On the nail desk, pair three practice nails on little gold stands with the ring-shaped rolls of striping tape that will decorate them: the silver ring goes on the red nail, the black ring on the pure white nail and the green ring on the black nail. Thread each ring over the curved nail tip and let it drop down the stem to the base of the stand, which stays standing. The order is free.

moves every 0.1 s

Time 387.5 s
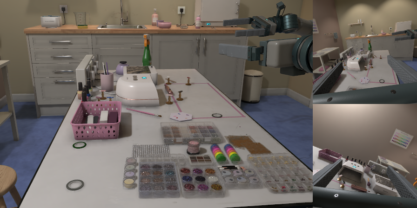C520 R575524554401507486485476596128e710529613 L552525418468507594594495533128e624588363

R501499500 L501499500500500500493
L495502498
L486505494499499499494
L473511489498496497500
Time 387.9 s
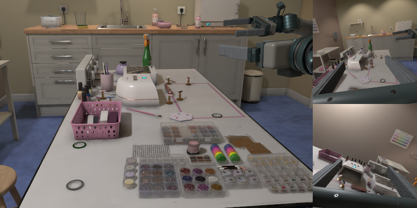C520 R575524554401507486485476596128e710529613 L549526417467508594594495533115e623588363

L461516485496491493493
L456518483495486490500
L456518483493483487493
L459517484492482486500
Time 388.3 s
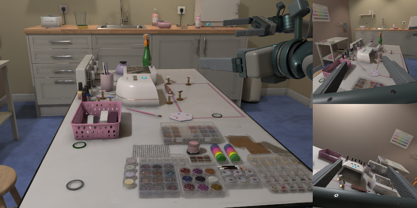C520 R575524554401507486485476596128e710529613 L534533412455518588587487547101e620585359

L460517484491481486493
L461517485491481486500
L461517485492481486493
L461517485492481486500
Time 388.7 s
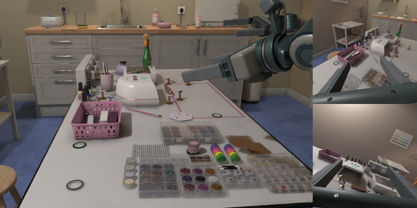C520 R575524554401507486485476596128e710529613 L522538408444533576574480564087e616580352

L461517485492481486493
L461516485492481486500
L462517485492481486493e469479488
L462517485491481486500
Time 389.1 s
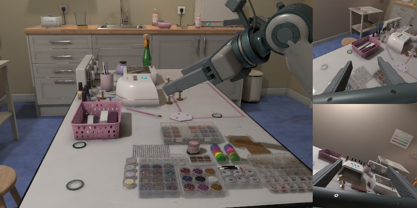C520 R575524554401507486485476596128e710529613 L509544403436549559555475580073e607573347

L462518484491481486494
L462518484491481486500
L462518484492481486500
L462518485492482486500
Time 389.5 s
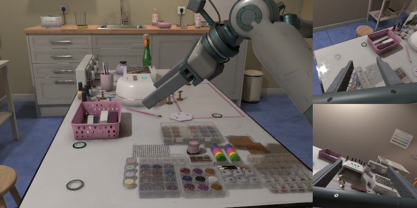C520 R575524554401507486485476596128e710529613 L495551398435565539532476592067e595564344

L463519485492482486489
L463519486492482486500
L464520486491482486500
L464520486491482486500
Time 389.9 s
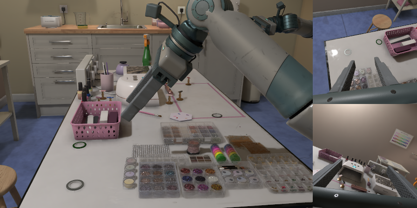C520 R575524554401507486485476596128e710529613 L481559393443580517506483598056e581552342

L464520485491481486500
L465520485492482487500
L465521485492483488500
L465523485493485489500e461470520
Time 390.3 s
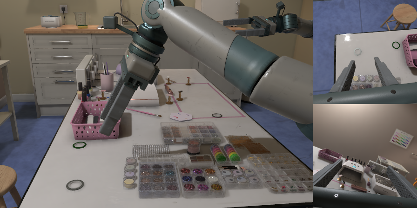C520 R575524554401507486485476596128e710529613 L470566389453588500485492599056e567538345

L464527484495487491500e464484527
L465528486496491493500
L471526489498495497500
L480519494
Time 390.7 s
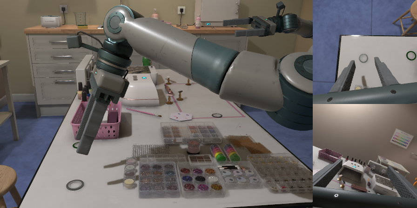C520 R575524554401507486485476596128e710529613 L457575383463592489472500596056e556534353

L490511498
hold
R502499500
hold
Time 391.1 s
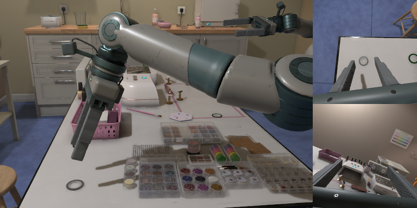C520 R575524554401507486485476596128e710529613 L455578383462592489472500596056e555535355

L501499501500500500500
hold
hold
hold
L501498500e498492497
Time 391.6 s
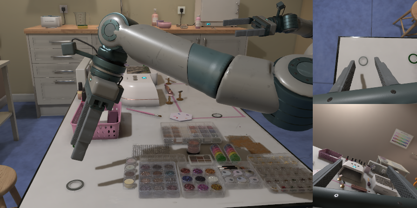C520 R575524554401507486485476596128e710529613 L454578383462592489472500596056e555535355

Le498481492
Le498472488
Le498470488
Le497468489
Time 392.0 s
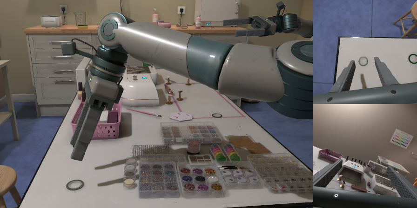C520 R575524554401507486485476596128e710529613 L454578383462592489472500596056e555527351

Le497470491
Le498474493
Le497478496
Le497479497
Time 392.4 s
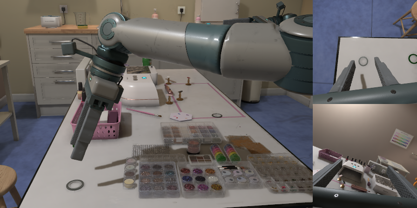C520 R575524554401507486485476596128e710529613 L454578383462592489472500596056e554518348

Le497481498
Le497482499
hold
Le498487500
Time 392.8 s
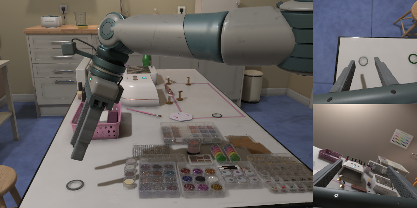C520 R575524554401507486485476596128e710529613 L454578383462592489472500596056e553511347

hold
Le497488501
hold
Le498491501
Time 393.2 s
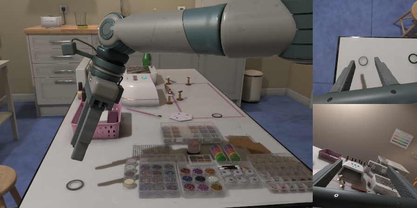C520 R575524554401507486485476596128e710529613 L454578383462592489472500596056e553507347

Le498491501
hold
hold
hold
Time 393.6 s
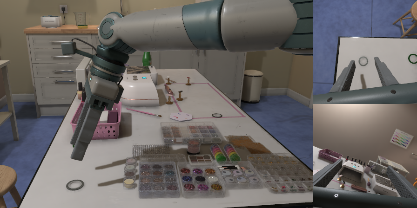C520 R575524554401507486485476596128e710529613 L454578383462592489472500596056e553504347

hold
L501499500
L499505498
L497514495
L494524493
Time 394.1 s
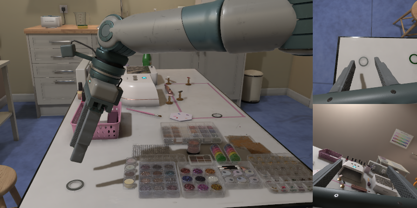C520 R575524554401507486485476596128e710529613 L454580382462592489472500596056e552505348

L493529491
L494528493
L496522494
L499514497
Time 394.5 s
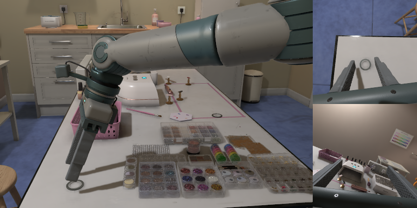C520 R575524554401507486485476596128e710529613 L451590380463592489472500596056e551508350

hold
hold
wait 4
L502497500
L502496500
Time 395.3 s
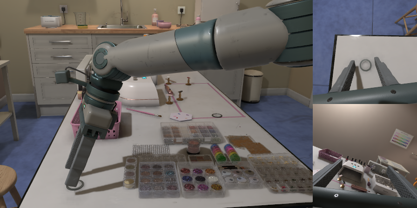C520 R575524554401507486485476596128e710529613 L451592379462592489472500596056e551509350

hold
hold
hold
L501504500500500500491
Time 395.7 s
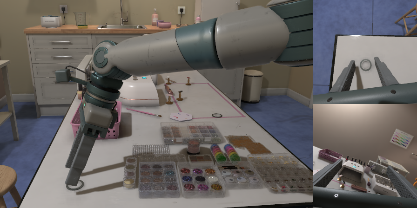C520 R575524554401507486485476596128e710529613 L451591379462592489472500596056e551509350

L501510500
L501514500
L501513500
L501509500
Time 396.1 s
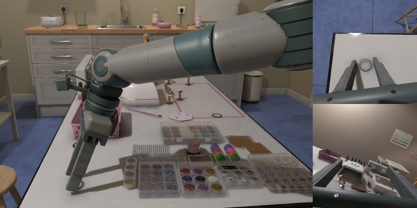C520 R575524554401507486485476596128e710529613 L451596379463592489472500596047e551510351

L501506500
hold
hold
hold
L501501500500500500489
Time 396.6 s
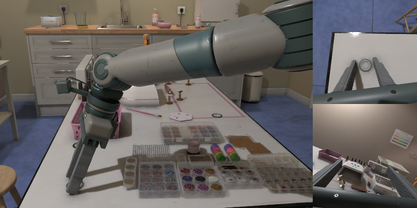C520 R575524554401507486485476596128e710529613 L451597379462592489472500596047e550511351

hold
hold
hold
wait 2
R504499509 L502491502
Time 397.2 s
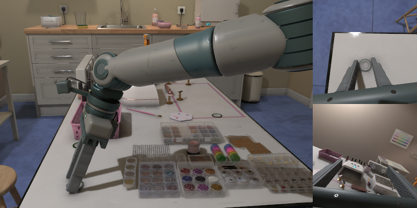C520 R575524554401507486485476596128e710529613 L451597379462592489472500596037e550511351

R508499519500502500500 L502479504
R514499533500505500500 L504461509
R520499543500509500500 L508448515
R525499553500512501500 L513443524500502501500
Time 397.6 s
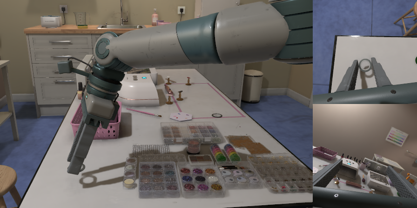C520 R579524563401507491489476597128e718527614 L452587382462592489472500596038e551508349

R528499558500515500500 L517444534501503501500
R531499560500516500500 L521453544501506501500
R534499559500517500500 L523462553501508501500
R537499558500517501500 L527475559501510501500
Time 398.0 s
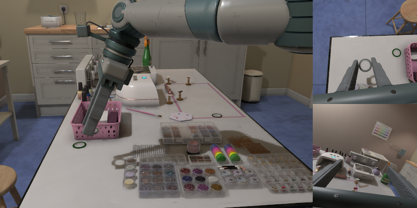C520 R588524582401507508506476597128e733523612 L458571395460591492478499597038e552504348

R538500555500516501500 L528484563502512502500e493500508
R537500550500514500500 L530492565502514502500
R534499543500512500500 L530496566502515503500
R528499533500509500500 L530499566502515503500
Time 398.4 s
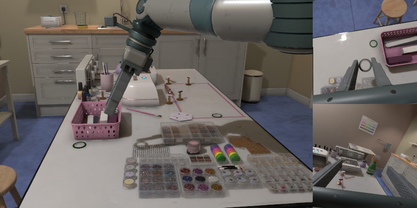C520 R602524601404507526524476594128e747518609 L469567419457590501495497600038e550505351

R522499524 L530500566502515503500
R513500514 L529499566503515503500
R507499507 L530499567503515502500
L530499566503515502500
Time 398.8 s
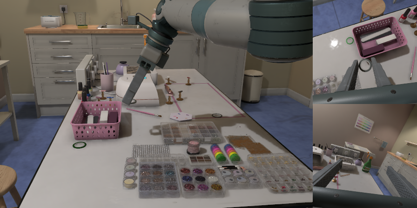C520 R606524606405507529527476593128e753515607 L479567442455589511512494599038e546509356

L530499566502516503500e484513527
L530499566502516503500e483513531
L530498566502516503500e483513533
L530499567503515503500e483515537
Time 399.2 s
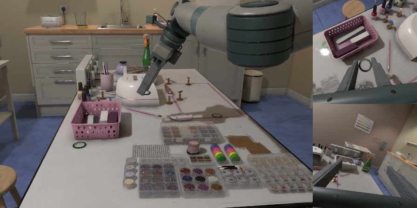C520 R606524606405507529527476593128e753515607 L489567464455587521530493595038e541513366

L530499567503515503500
L530499566502515503500
L530498566502515503500
L531499566502515503500
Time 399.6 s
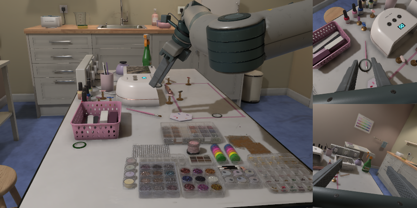C520 R606524606405507529527476593128e753515607 L499567487456585531547492588038e535519380

L531499566503516503500
L531499566503516503500e490512547
L530498566503516503500
L530498566503515503500
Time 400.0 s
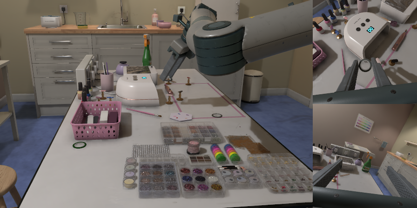C520 R606524606405507529527476593128e753515607 L509567509460582541562492578038e532523396

L530499565502515503500
L530499565502515503500
L531499565502515503500e498507552
L531499566503515503500
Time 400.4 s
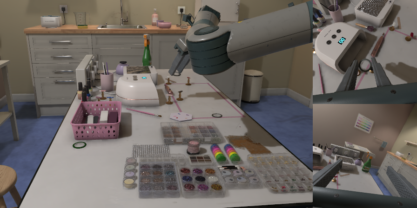C520 R606524606405507529527476593128e753515607 L518567529464580548574493567038e530527414

L530498565503515503500
L531498565503515503500
L530499565502515503500
L530501565502514503500
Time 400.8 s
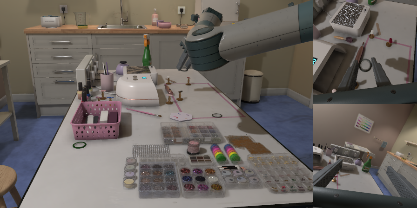C520 R606524606405507529527476593128e753515607 L529567554472578556586494551038e532529432

L530504564502512503500e512503554
L529510562502510502500
L528517559502507502500
L524525552502505501500
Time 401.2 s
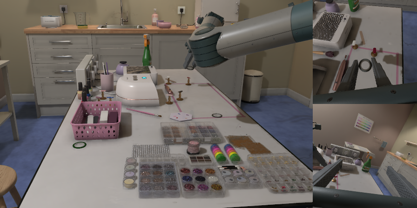C520 R606524606405507529527476593128e753515607 L538570573476576560591495542038e537530450

L521530544
L515528533
L511523522
L506514511
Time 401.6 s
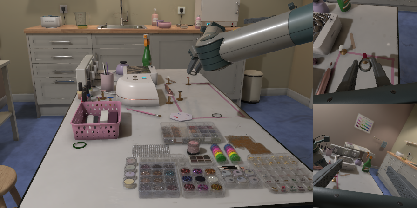C520 R606525606405507529527476593128e753515607 L544580587477576561592495540038e543536462

L503507504
hold
hold
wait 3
R501498497 L499499497
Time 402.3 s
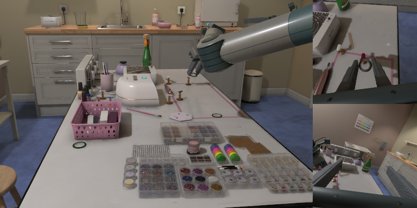C520 R606524606405507529527476593128e753515607 L544582588477576561592495540038e544537463

hold
hold
hold
hold
L497502500503500501500
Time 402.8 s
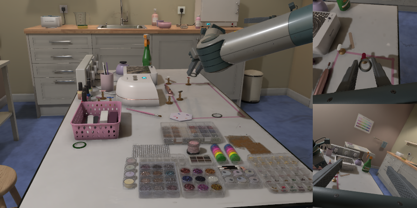C520 R606524606405507529527476593128e753515607 L544582587477576561592495540038e544537462

L495504502506500501500
L493507505508500501500
L493507508508500501500
L493508510508500502500
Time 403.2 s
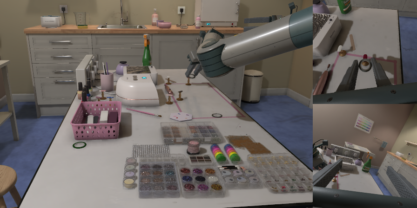C520 R606524606405507529527476593128e753515607 L542584589476571567592493540038e545541460

L495507511508500502500
R500499499 L497506510507500502500
L498504509
L498502507503500501500
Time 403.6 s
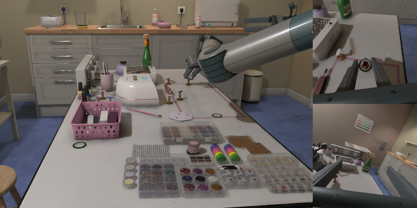C520 R606524606405507529527476593128e753515607 L540586593475565572592492539038e547545460

L497502507502500501500
L497500507
L498499507500500500500
L499499506496500499500
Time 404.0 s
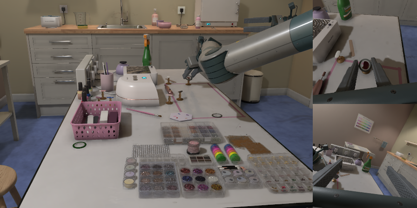C520 R606524606405507529527476593128e753515607 L539587596475564573592492539038e548545462

L500499505491500498500
L499500503486500496500e501472528
L499501502482500495500
L500502500480500495500
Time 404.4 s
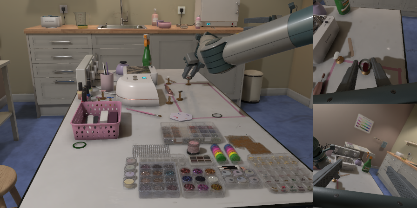C520 R606524606405507529527476593128e753515607 L539587598477572566592494540038e549538470

L500503499480500495500
L501506498481500495500
L501507497482500496500
L501509496485500496500
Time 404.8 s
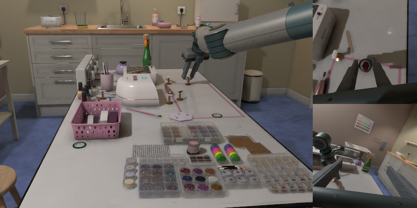C520 R606524606405507529527476593128e753515607 L539589598481586548591498540038e553529482

L502510496488500497500
L501511496
L501509497
L500506497
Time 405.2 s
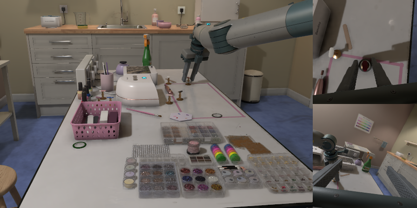C520 R606524606405507529527476593128e753515607 L539594597484592536591500541038e558527488

hold
hold
hold
L500499498500500500511
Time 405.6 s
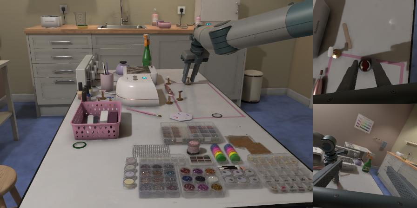C520 R606524606405507529527476593128e753515607 L539594597484592536591500541038e558527488

hold
L500499498
hold
L501497499
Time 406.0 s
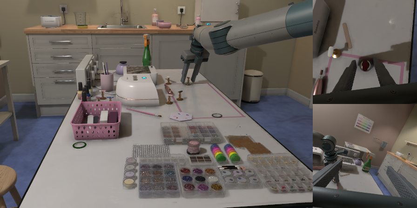C520 R606524606405507529527476593128e753515607 L539594597484592536591500541049e558527488

L501488499
L501476497
L501462488500499500500
L503454476501497501500
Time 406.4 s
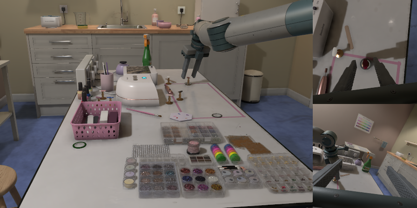C520 R606524606405507529527476593128e753515607 L540587595484592536591500541049e556525487

L505454459501494501500
R500498498 L507462445502491501500
L508472435502488501500
L509482430502487502500
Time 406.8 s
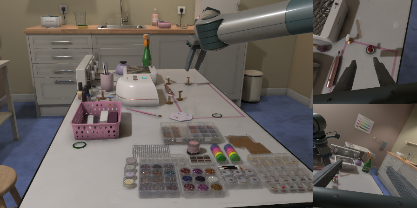C520 R606524606405507529527476593128e753515607 L541575581479591536587501549049e544522472

L510490428501486502500
L510496427501486502500
L510499427502485501500
L510500426502485501500
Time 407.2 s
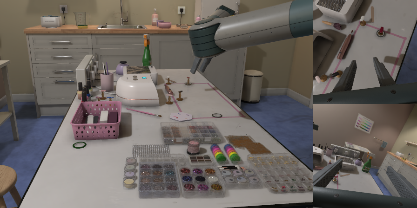C520 R606524606405507529527476593128e753515607 L545573554470589534577501564049e536524454

L509500426502485502500
L510500425501486502500
L510500425501486502500
L510501426501485502500
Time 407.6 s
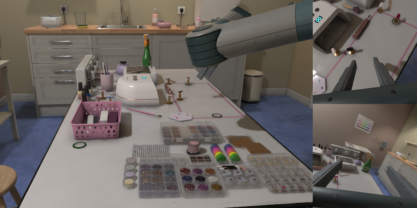C520 R606524606405507529527476593128e753515607 L548572529462587531565501576049e533528437

L510504426502485502500e494501455
L509510427502485502508e495496455
L509519429502486501500e499502454
L509528434501487501500e504513456
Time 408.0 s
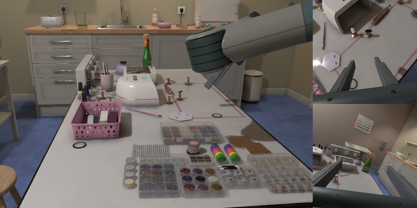C520 R606524606405507529527476593128e753515607 L550575509456585528553500585057e531528422

L508536442500490501500e508522457
L507539452500493501500e510522460
L505536464e509517467
L504529475
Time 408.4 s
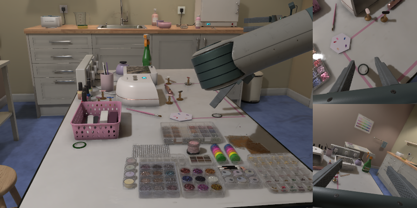C520 R606524606405507529527476593128e753515607 L553589490452585524545500589057e534535408

L502517486
L501508493
hold
hold
hold
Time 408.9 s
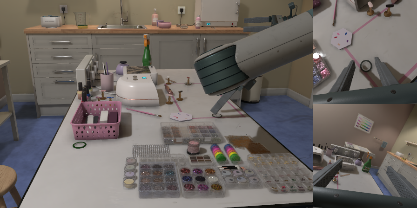C520 R606524606405507529527476593128e753515607 L553592488452585523545500589057e535537404

hold
hold
L501499500
L501500500
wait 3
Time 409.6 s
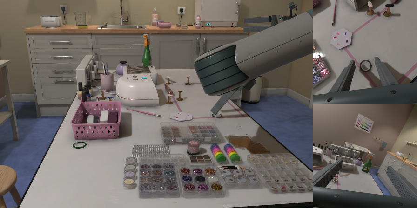C520 R606524606405507529527476593128e753515607 L553592488452585523545500589057e535537404

L500504500500500500490
L499508500
L499510500
L500510499
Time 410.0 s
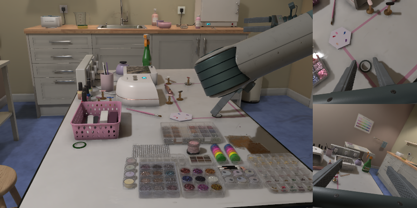C520 R606524606405507529527476593128e753515607 L553594488452585523545500589047e535538404

L500508499
L500505499
L500502499
hold
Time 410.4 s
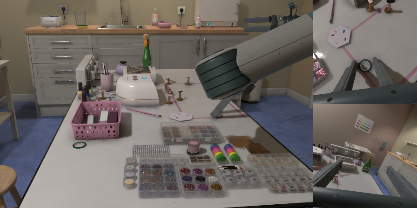C520 R606524606405507529527476593128e753515607 L553596488452585524545500589047e536539404

hold
L500501499500500500489
hold
hold
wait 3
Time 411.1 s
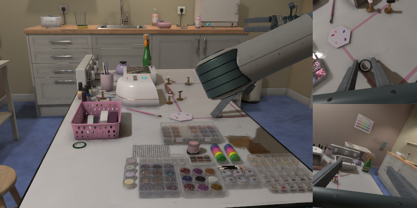C520 R606524606405507529527476593128e753515607 L553596488452585524545500589037e536539403

L500491501
L499479504
L496463513501501500500
L493453522501502501500e487476522
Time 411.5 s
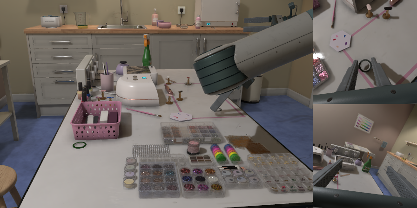C520 R606524606405507529527476593128e753515607 L552591490452585524545500589037e535537405

L488452536503506502500e487472526
L484456548504509503500
L480467558505511503500
L478476564506512503500
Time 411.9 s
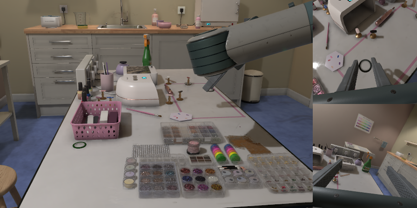C520 R606524606405507529527476593128e753515607 L546576507453582532554498584037e531529415

L477487567507513503500
L477493568507514504500e499496523
L477497569508514504500e501498525
L477498569508514504500e502499527
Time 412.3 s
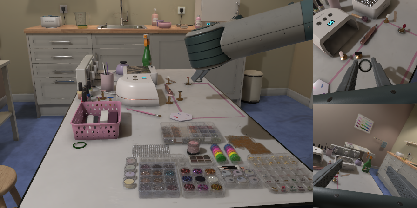C520 R606524606405507529527476593128e753515607 L539573531456578545566494575037e530527423

L477499569508514504500e502501525
L476499569508514504500e503501527
L476499568507514504500
L476500568507513504500
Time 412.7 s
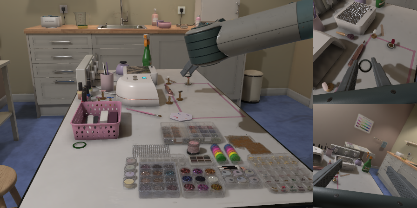C520 R606524606405507529527476593128e753515607 L531573554461572557577492563037e531526433

L477504567507513504500
L478508566507512504500e510505537
L479513561506510503500e512506539
L481516554505507503500e514507541
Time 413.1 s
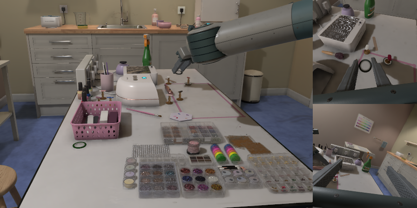C520 R606524606405507529527476593128e753515607 L523576577467567567585491551037e534527446

L485517542503504502500e514508536
L489515530e512506528
L494510516
hold
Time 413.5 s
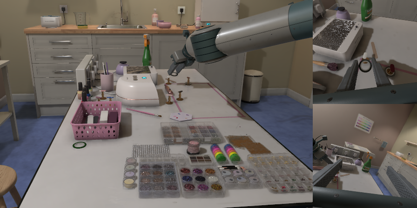C520 R606524606405507529527476593128e753515607 L520581587468565569587491549037e538529455

hold
hold
hold
hold
L497503504503500500500
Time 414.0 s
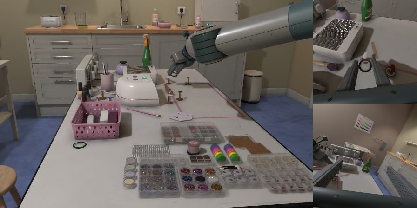C520 R606524606405507529527476593128e753515607 L520581587468565569587491549037e538529456

L493506510506500501500
L490509514508500502500
L489509515509500502500
L491507514509500502500
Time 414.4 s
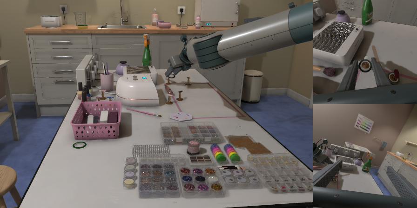C520 R606524606405507529527476593128e753515607 L516584592467559574587488548037e541534457

L494507512508500502500
L496505510506500502500
L498505509505500501500
L498502508
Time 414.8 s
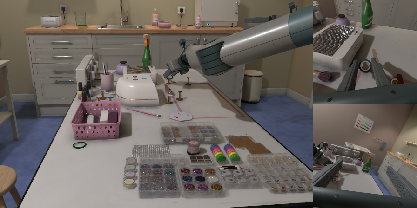C520 R606524606405507529527476593128e753515607 L515586596466553578587486547037e544539459

L498502507
L498500507
L498499507
L499499506496500499500
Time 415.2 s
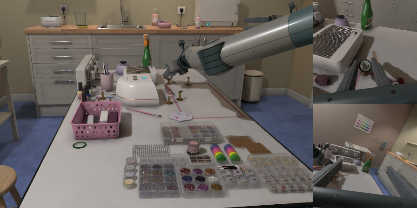C520 R606524606405507529527476593128e753515607 L514587599466552578587486547037e545539462

L499499504491500498500
L499500503486500497500
L500501502482499496500
L500502501480499496500
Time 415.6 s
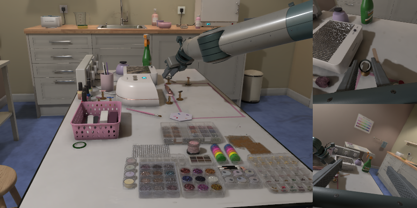C520 R606524606405507529527476593128e753515607 L514588600468565569586491550037e545531469

L501503500480500496500
L501505498480500496500
L501507497482500495500
L501509496485500496500
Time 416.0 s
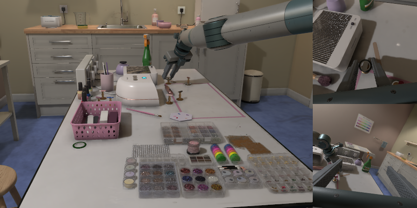C520 R606524606405507529527476593128e753515607 L514590601471579554586497551037e551523481

L502511496489500497500
L502511496493500498500
L501509496
L501505497
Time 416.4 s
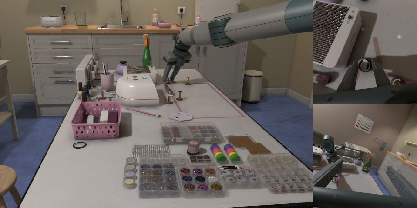C520 R606524606405507529527476593128e753515607 L514594600473585546586500551037e556522488

hold
L501500498
hold
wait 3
L501498497
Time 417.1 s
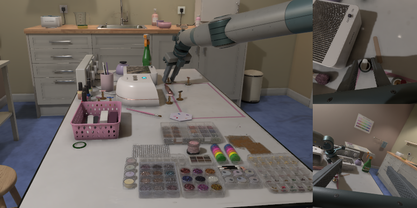C520 R606524606405507529527476593128e753515607 L514594600473585546586500551037e556522488

hold
hold
hold
hold
L500498498500500500512
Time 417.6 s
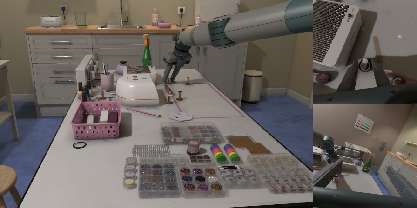C520 R606524606405507529527476593128e753515607 L514594600473585546586500551037e556522488

hold
hold
hold
L501493498
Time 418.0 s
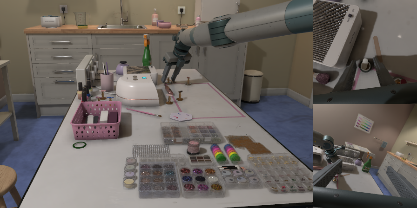C520 R606524606405507529527476593128e753515607 L514594599473585545586500551049e556522488

L501484498
L500470495
L498456491
L494446482e476469480
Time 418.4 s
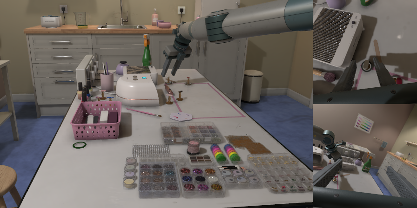C520 R606524606405507529527476593128e753515607 L514584598473585545586500551049e553518485

L489443471500501500500e470467470
L485449459499502500500e467471460
L482458449
L479470442499502499500
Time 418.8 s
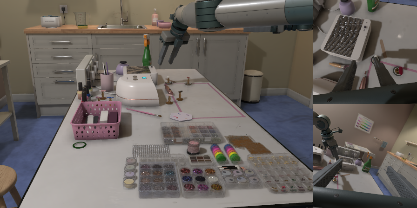C520 R606524606405507529527476593128e753515607 L509569587473585545587501550049e541508472

L477481437499503499500
L475489434498503498500
L475495433498503498500
L475498433498503499500
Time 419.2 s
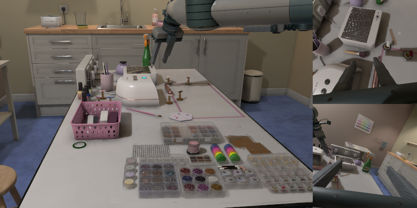C520 R606524606405507529527476593128e753515607 L500564564476586545588500547049e532505452

L476500433498503499500
L475500433498503499500
L475499433498503499500
L475499434498503499500
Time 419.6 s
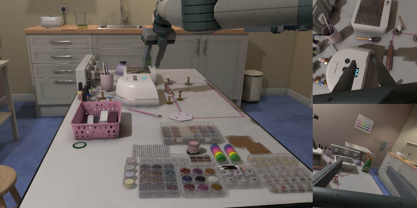C520 R606524606405507529527476593128e753515607 L491564541478587544590501544049e527506431

L476499434499503499500
L475500434499503499500
L475500434499503499500e501498451
L475500434498503499500e503497454
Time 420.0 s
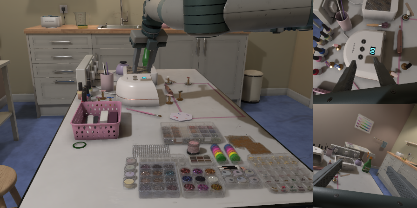C520 R606524606405507529527476593128e753515607 L484564522480588544591501541049e526506412

L476499434e505496454
L476499434498502499500e506498458
L476499434498503499500e507497460
L475499434498503499500
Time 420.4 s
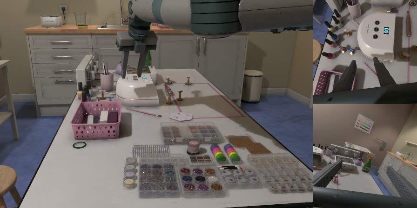C520 R606524606405507529527476593128e753514607 L474564497483589542593500538049e528504397

L475499434498503500500
L475499434499503500500
L476499435499503499500
L476499434498502499500
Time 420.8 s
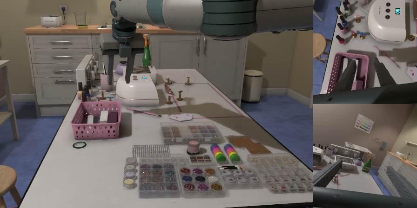C520 R606524606405507529527476593128e753515607 L466564478484589542594500535049e532504384

L476499434498502499500
L476499434498502500500
L476500435498503500500
L475502435499503500500
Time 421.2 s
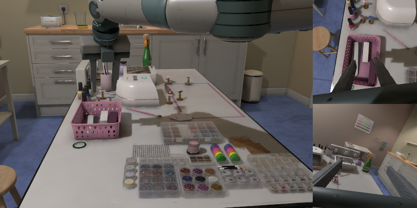C520 R606524606405507529527476593128e753515607 L458564456486590540595500532049e535504376

L476507436499503499500
L477515437498502500500
L478525442498502500500
L481534449
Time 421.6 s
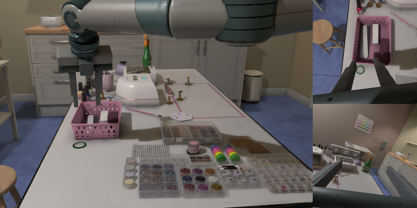C520 R606524606405507529527476593128e753515607 L448570433488591540596500529049e536505374

L486541460499501500500
L491541472
L495535483
L497524490
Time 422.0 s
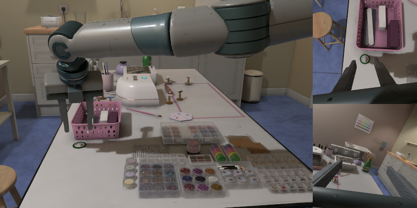C520 R606524606405507529527476593128e753515607 L445584423489591539596500528049e535511377

hold
L501504498
hold
hold
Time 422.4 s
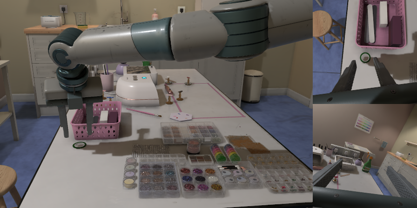C520 R606524606405507529527476593128e753515607 L445586423489591539596500528049e535512378

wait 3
L501498501
L501498502
hold
hold
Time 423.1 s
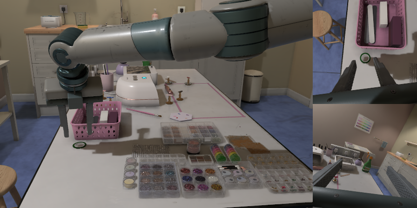C520 R606524606405507529527476593128e753515607 L445586423488591539596500528049e535512378

hold
L500504506
L498510511
L497518516
L497522517
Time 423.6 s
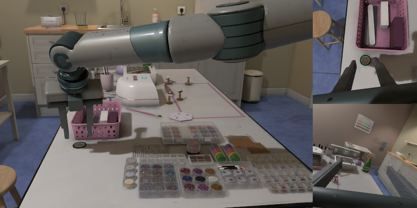C520 R606524606405507529527476593128e753515607 L444589426489591539596500528049e534514381

L498521512
L500518507
L500512502
L501507501
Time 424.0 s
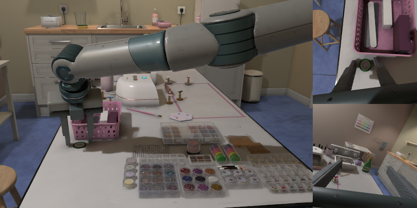C520 R606524606405507529527476593128e753515607 L443596429489591539596500528049e533517386

hold
hold
L501500500500500500486
hold
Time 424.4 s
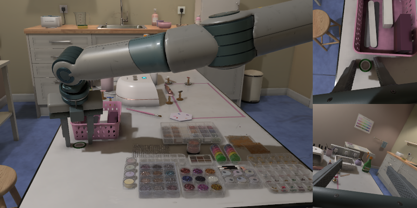C520 R606524606405507529527476593128e753515607 L443597429489591539596500528044e533518387

L501500500
hold
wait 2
L502492495
L503482490
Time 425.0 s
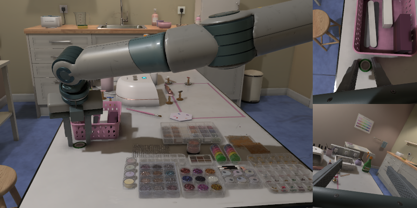C520 R606524606405507529527476593128e753515607 L443596429489591539596500528037e533518386

L503465486e501480483
L506452489
L511446502
L519449520501501499500
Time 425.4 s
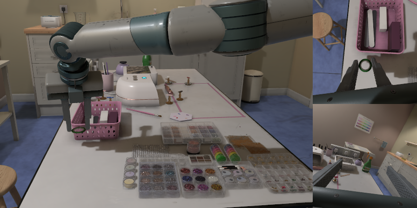C520 R606524606405507529527476593128e753515607 L444583426488591539596500528037e534510378

L526462538502503499500
L533475549503505498500
L538487555504506498500
L541494557505507498500
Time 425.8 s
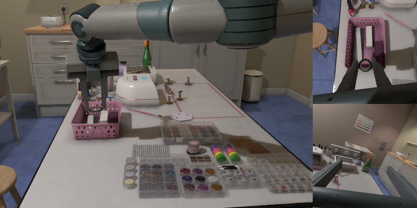C520 R606524606405507529527476593128e753515607 L456573443492590542597498523037e536506374

L544497556506507498500
L546498554506507497500
L547498553506507497500
L548498553506507497500e498504505
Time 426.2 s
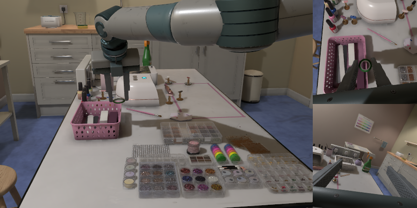C520 R606524606405507529527476593128e753515607 L469573459497588547599495516037e536508373

L548499553506507497500e498503506
L548499553506507497500e496504510
L547499553506507498500e496505511
L547499553506508498500
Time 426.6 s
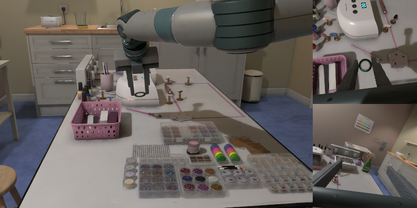C520 R606524606405507529527476593128e753515607 L487573479504584554599491507037e536509375

L547498552506508498500
L547498552506507497500
L547499552506507497500
L546501553506507497500
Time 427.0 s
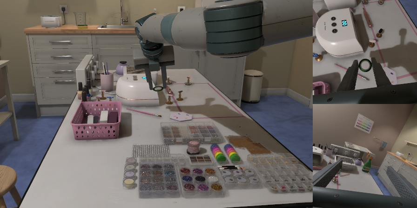C520 R606524606405507529527476593128e753515607 L502573497511580558599488498037e534512381

L545505553506507498500
L542509553505507498500e492513534
L537513550504505498500e493513534
L531516545503504499500e494513534
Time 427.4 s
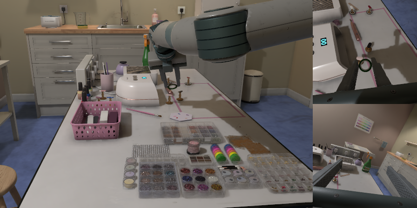C520 R606524606405507529527476593128e753515607 L514576513517577561599486490037e531516391

L522517535
L515515525
L509509514
L504504506501500500500
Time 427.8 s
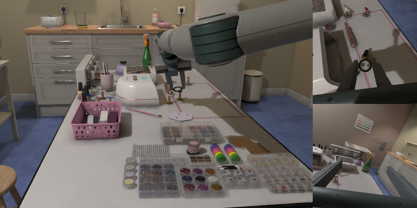C520 R606524606405507529527476593128e753515607 L521581523518576562598486488037e530519399

hold
hold
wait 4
L500499498
hold
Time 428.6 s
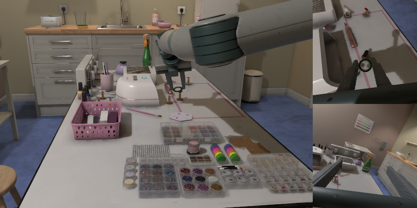C520 R606524606405507529527476593128e753515607 L521581523518576562598486488037e530520399

hold
hold
L501502506502500498500
L501505513504500496500
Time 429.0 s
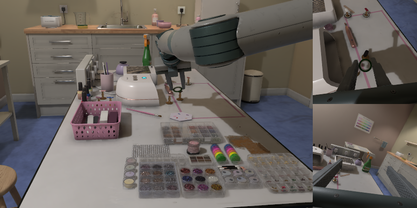C520 R606524606405507529527476593128e753515607 L521582524519575563598485488037e530520399

L502508519506500494500
L502509520506500494500
L504508518507500494500
L504507514507500495500
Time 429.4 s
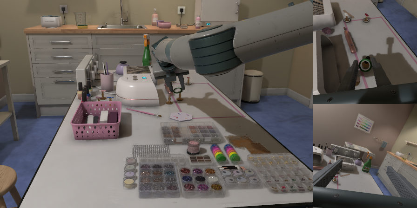C520 R606524606405507529527476593128e753515607 L521585530524570567597479487037e531526404

L506506510505500496500
L505505508504500498500
L506502507503500499500
L506502507
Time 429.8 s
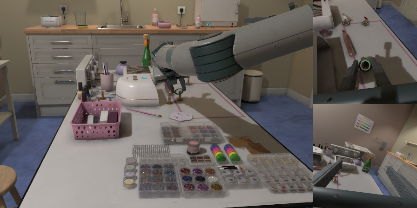C520 R606524606405507529527476593128e753515607 L523587533527565571596477485037e532530405

L506500506
L506500506499500500500
L505499505496500503500
L504500504492500505500
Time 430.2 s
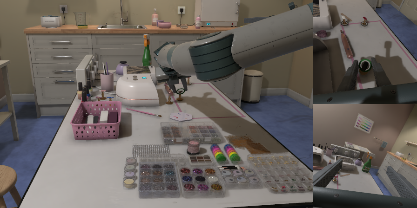C520 R606524606405507529527476593128e753515607 L525587536527566571596477485037e532530407

L503500503488500509500
L502501502486500511500
L502502501484500512500
L501504500484500512500
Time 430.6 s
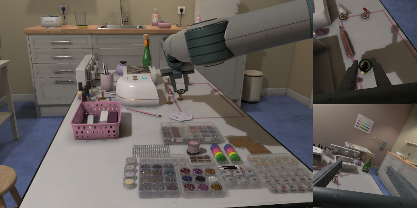C520 R606524606405507529527476593128e753515607 L526588537517580558598487488037e529523413

L500506499484500512500e494476530
L499508498485500511500e496480529
L499509497487500509500e498486525
L499511496490500507500
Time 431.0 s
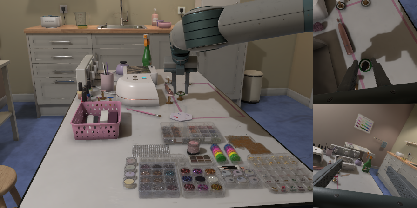C520 R606524606405507529527476593128e753515607 L525591536507590544599497490037e528516422

L499511496494500505500
L499509497
L499506498
hold
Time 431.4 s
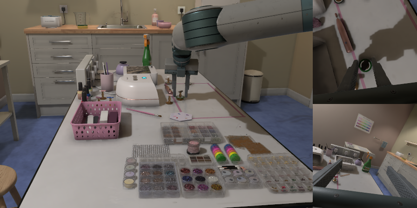C520 R606524606405507529527476593128e753515607 L525594536504591540599500490037e528516425

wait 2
L501499499
hold
L501499499500500500512
hold
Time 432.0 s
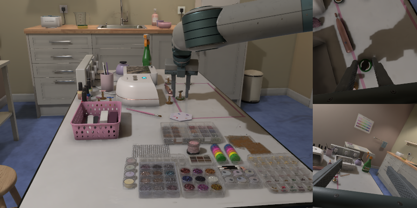C520 R606524606405507529527476593128e753515607 L525594536504591540599500490043e528516425

hold
hold
L500495499
L501487499
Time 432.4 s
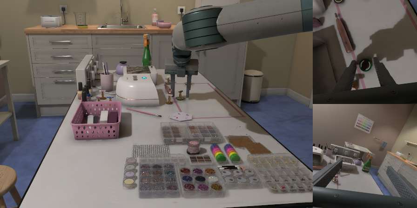C520 R606524606405507529527476593128e753515607 L525594536504591540599500490049e528516425

L502475497
L504463495
L508454490500500500504
L514449485
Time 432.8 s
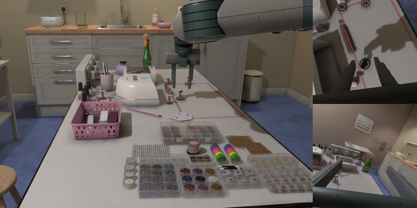C520 R606524606405507529527476593128e753515607 L526584535504591540599500490053e527511423

L519451481500500500508
L521458478
L520467479500500499509
L517477481
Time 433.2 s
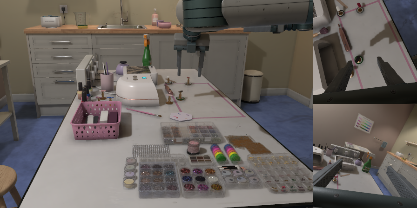C520 R606524606405507529527476593128e753515607 L533568527504591541599501490070e526504416

L512485487e500491491
L507492492e500494497
Le500497501
hold
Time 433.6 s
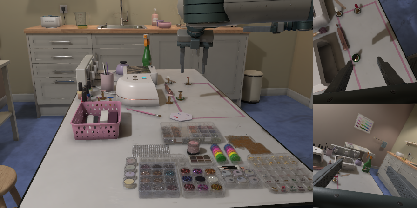C520 R606524606405507529527476593128e753514607 L535566525504591540599500490070e526501413

hold
hold
hold
hold
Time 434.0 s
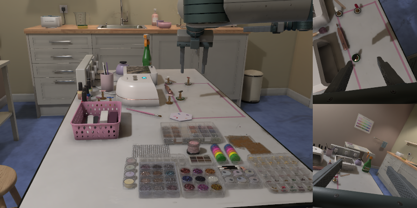C520 R606524606405507529527476593128e753514607 L535566525504591540599500490070e526501413

hold
hold
hold
hold
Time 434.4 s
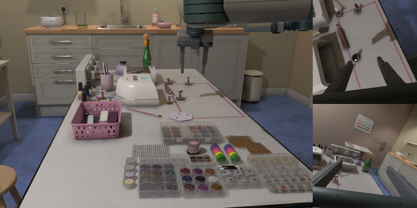C520 R606524606405507529527476593128e753514607 L535566525504591540599500490070e526501413

done
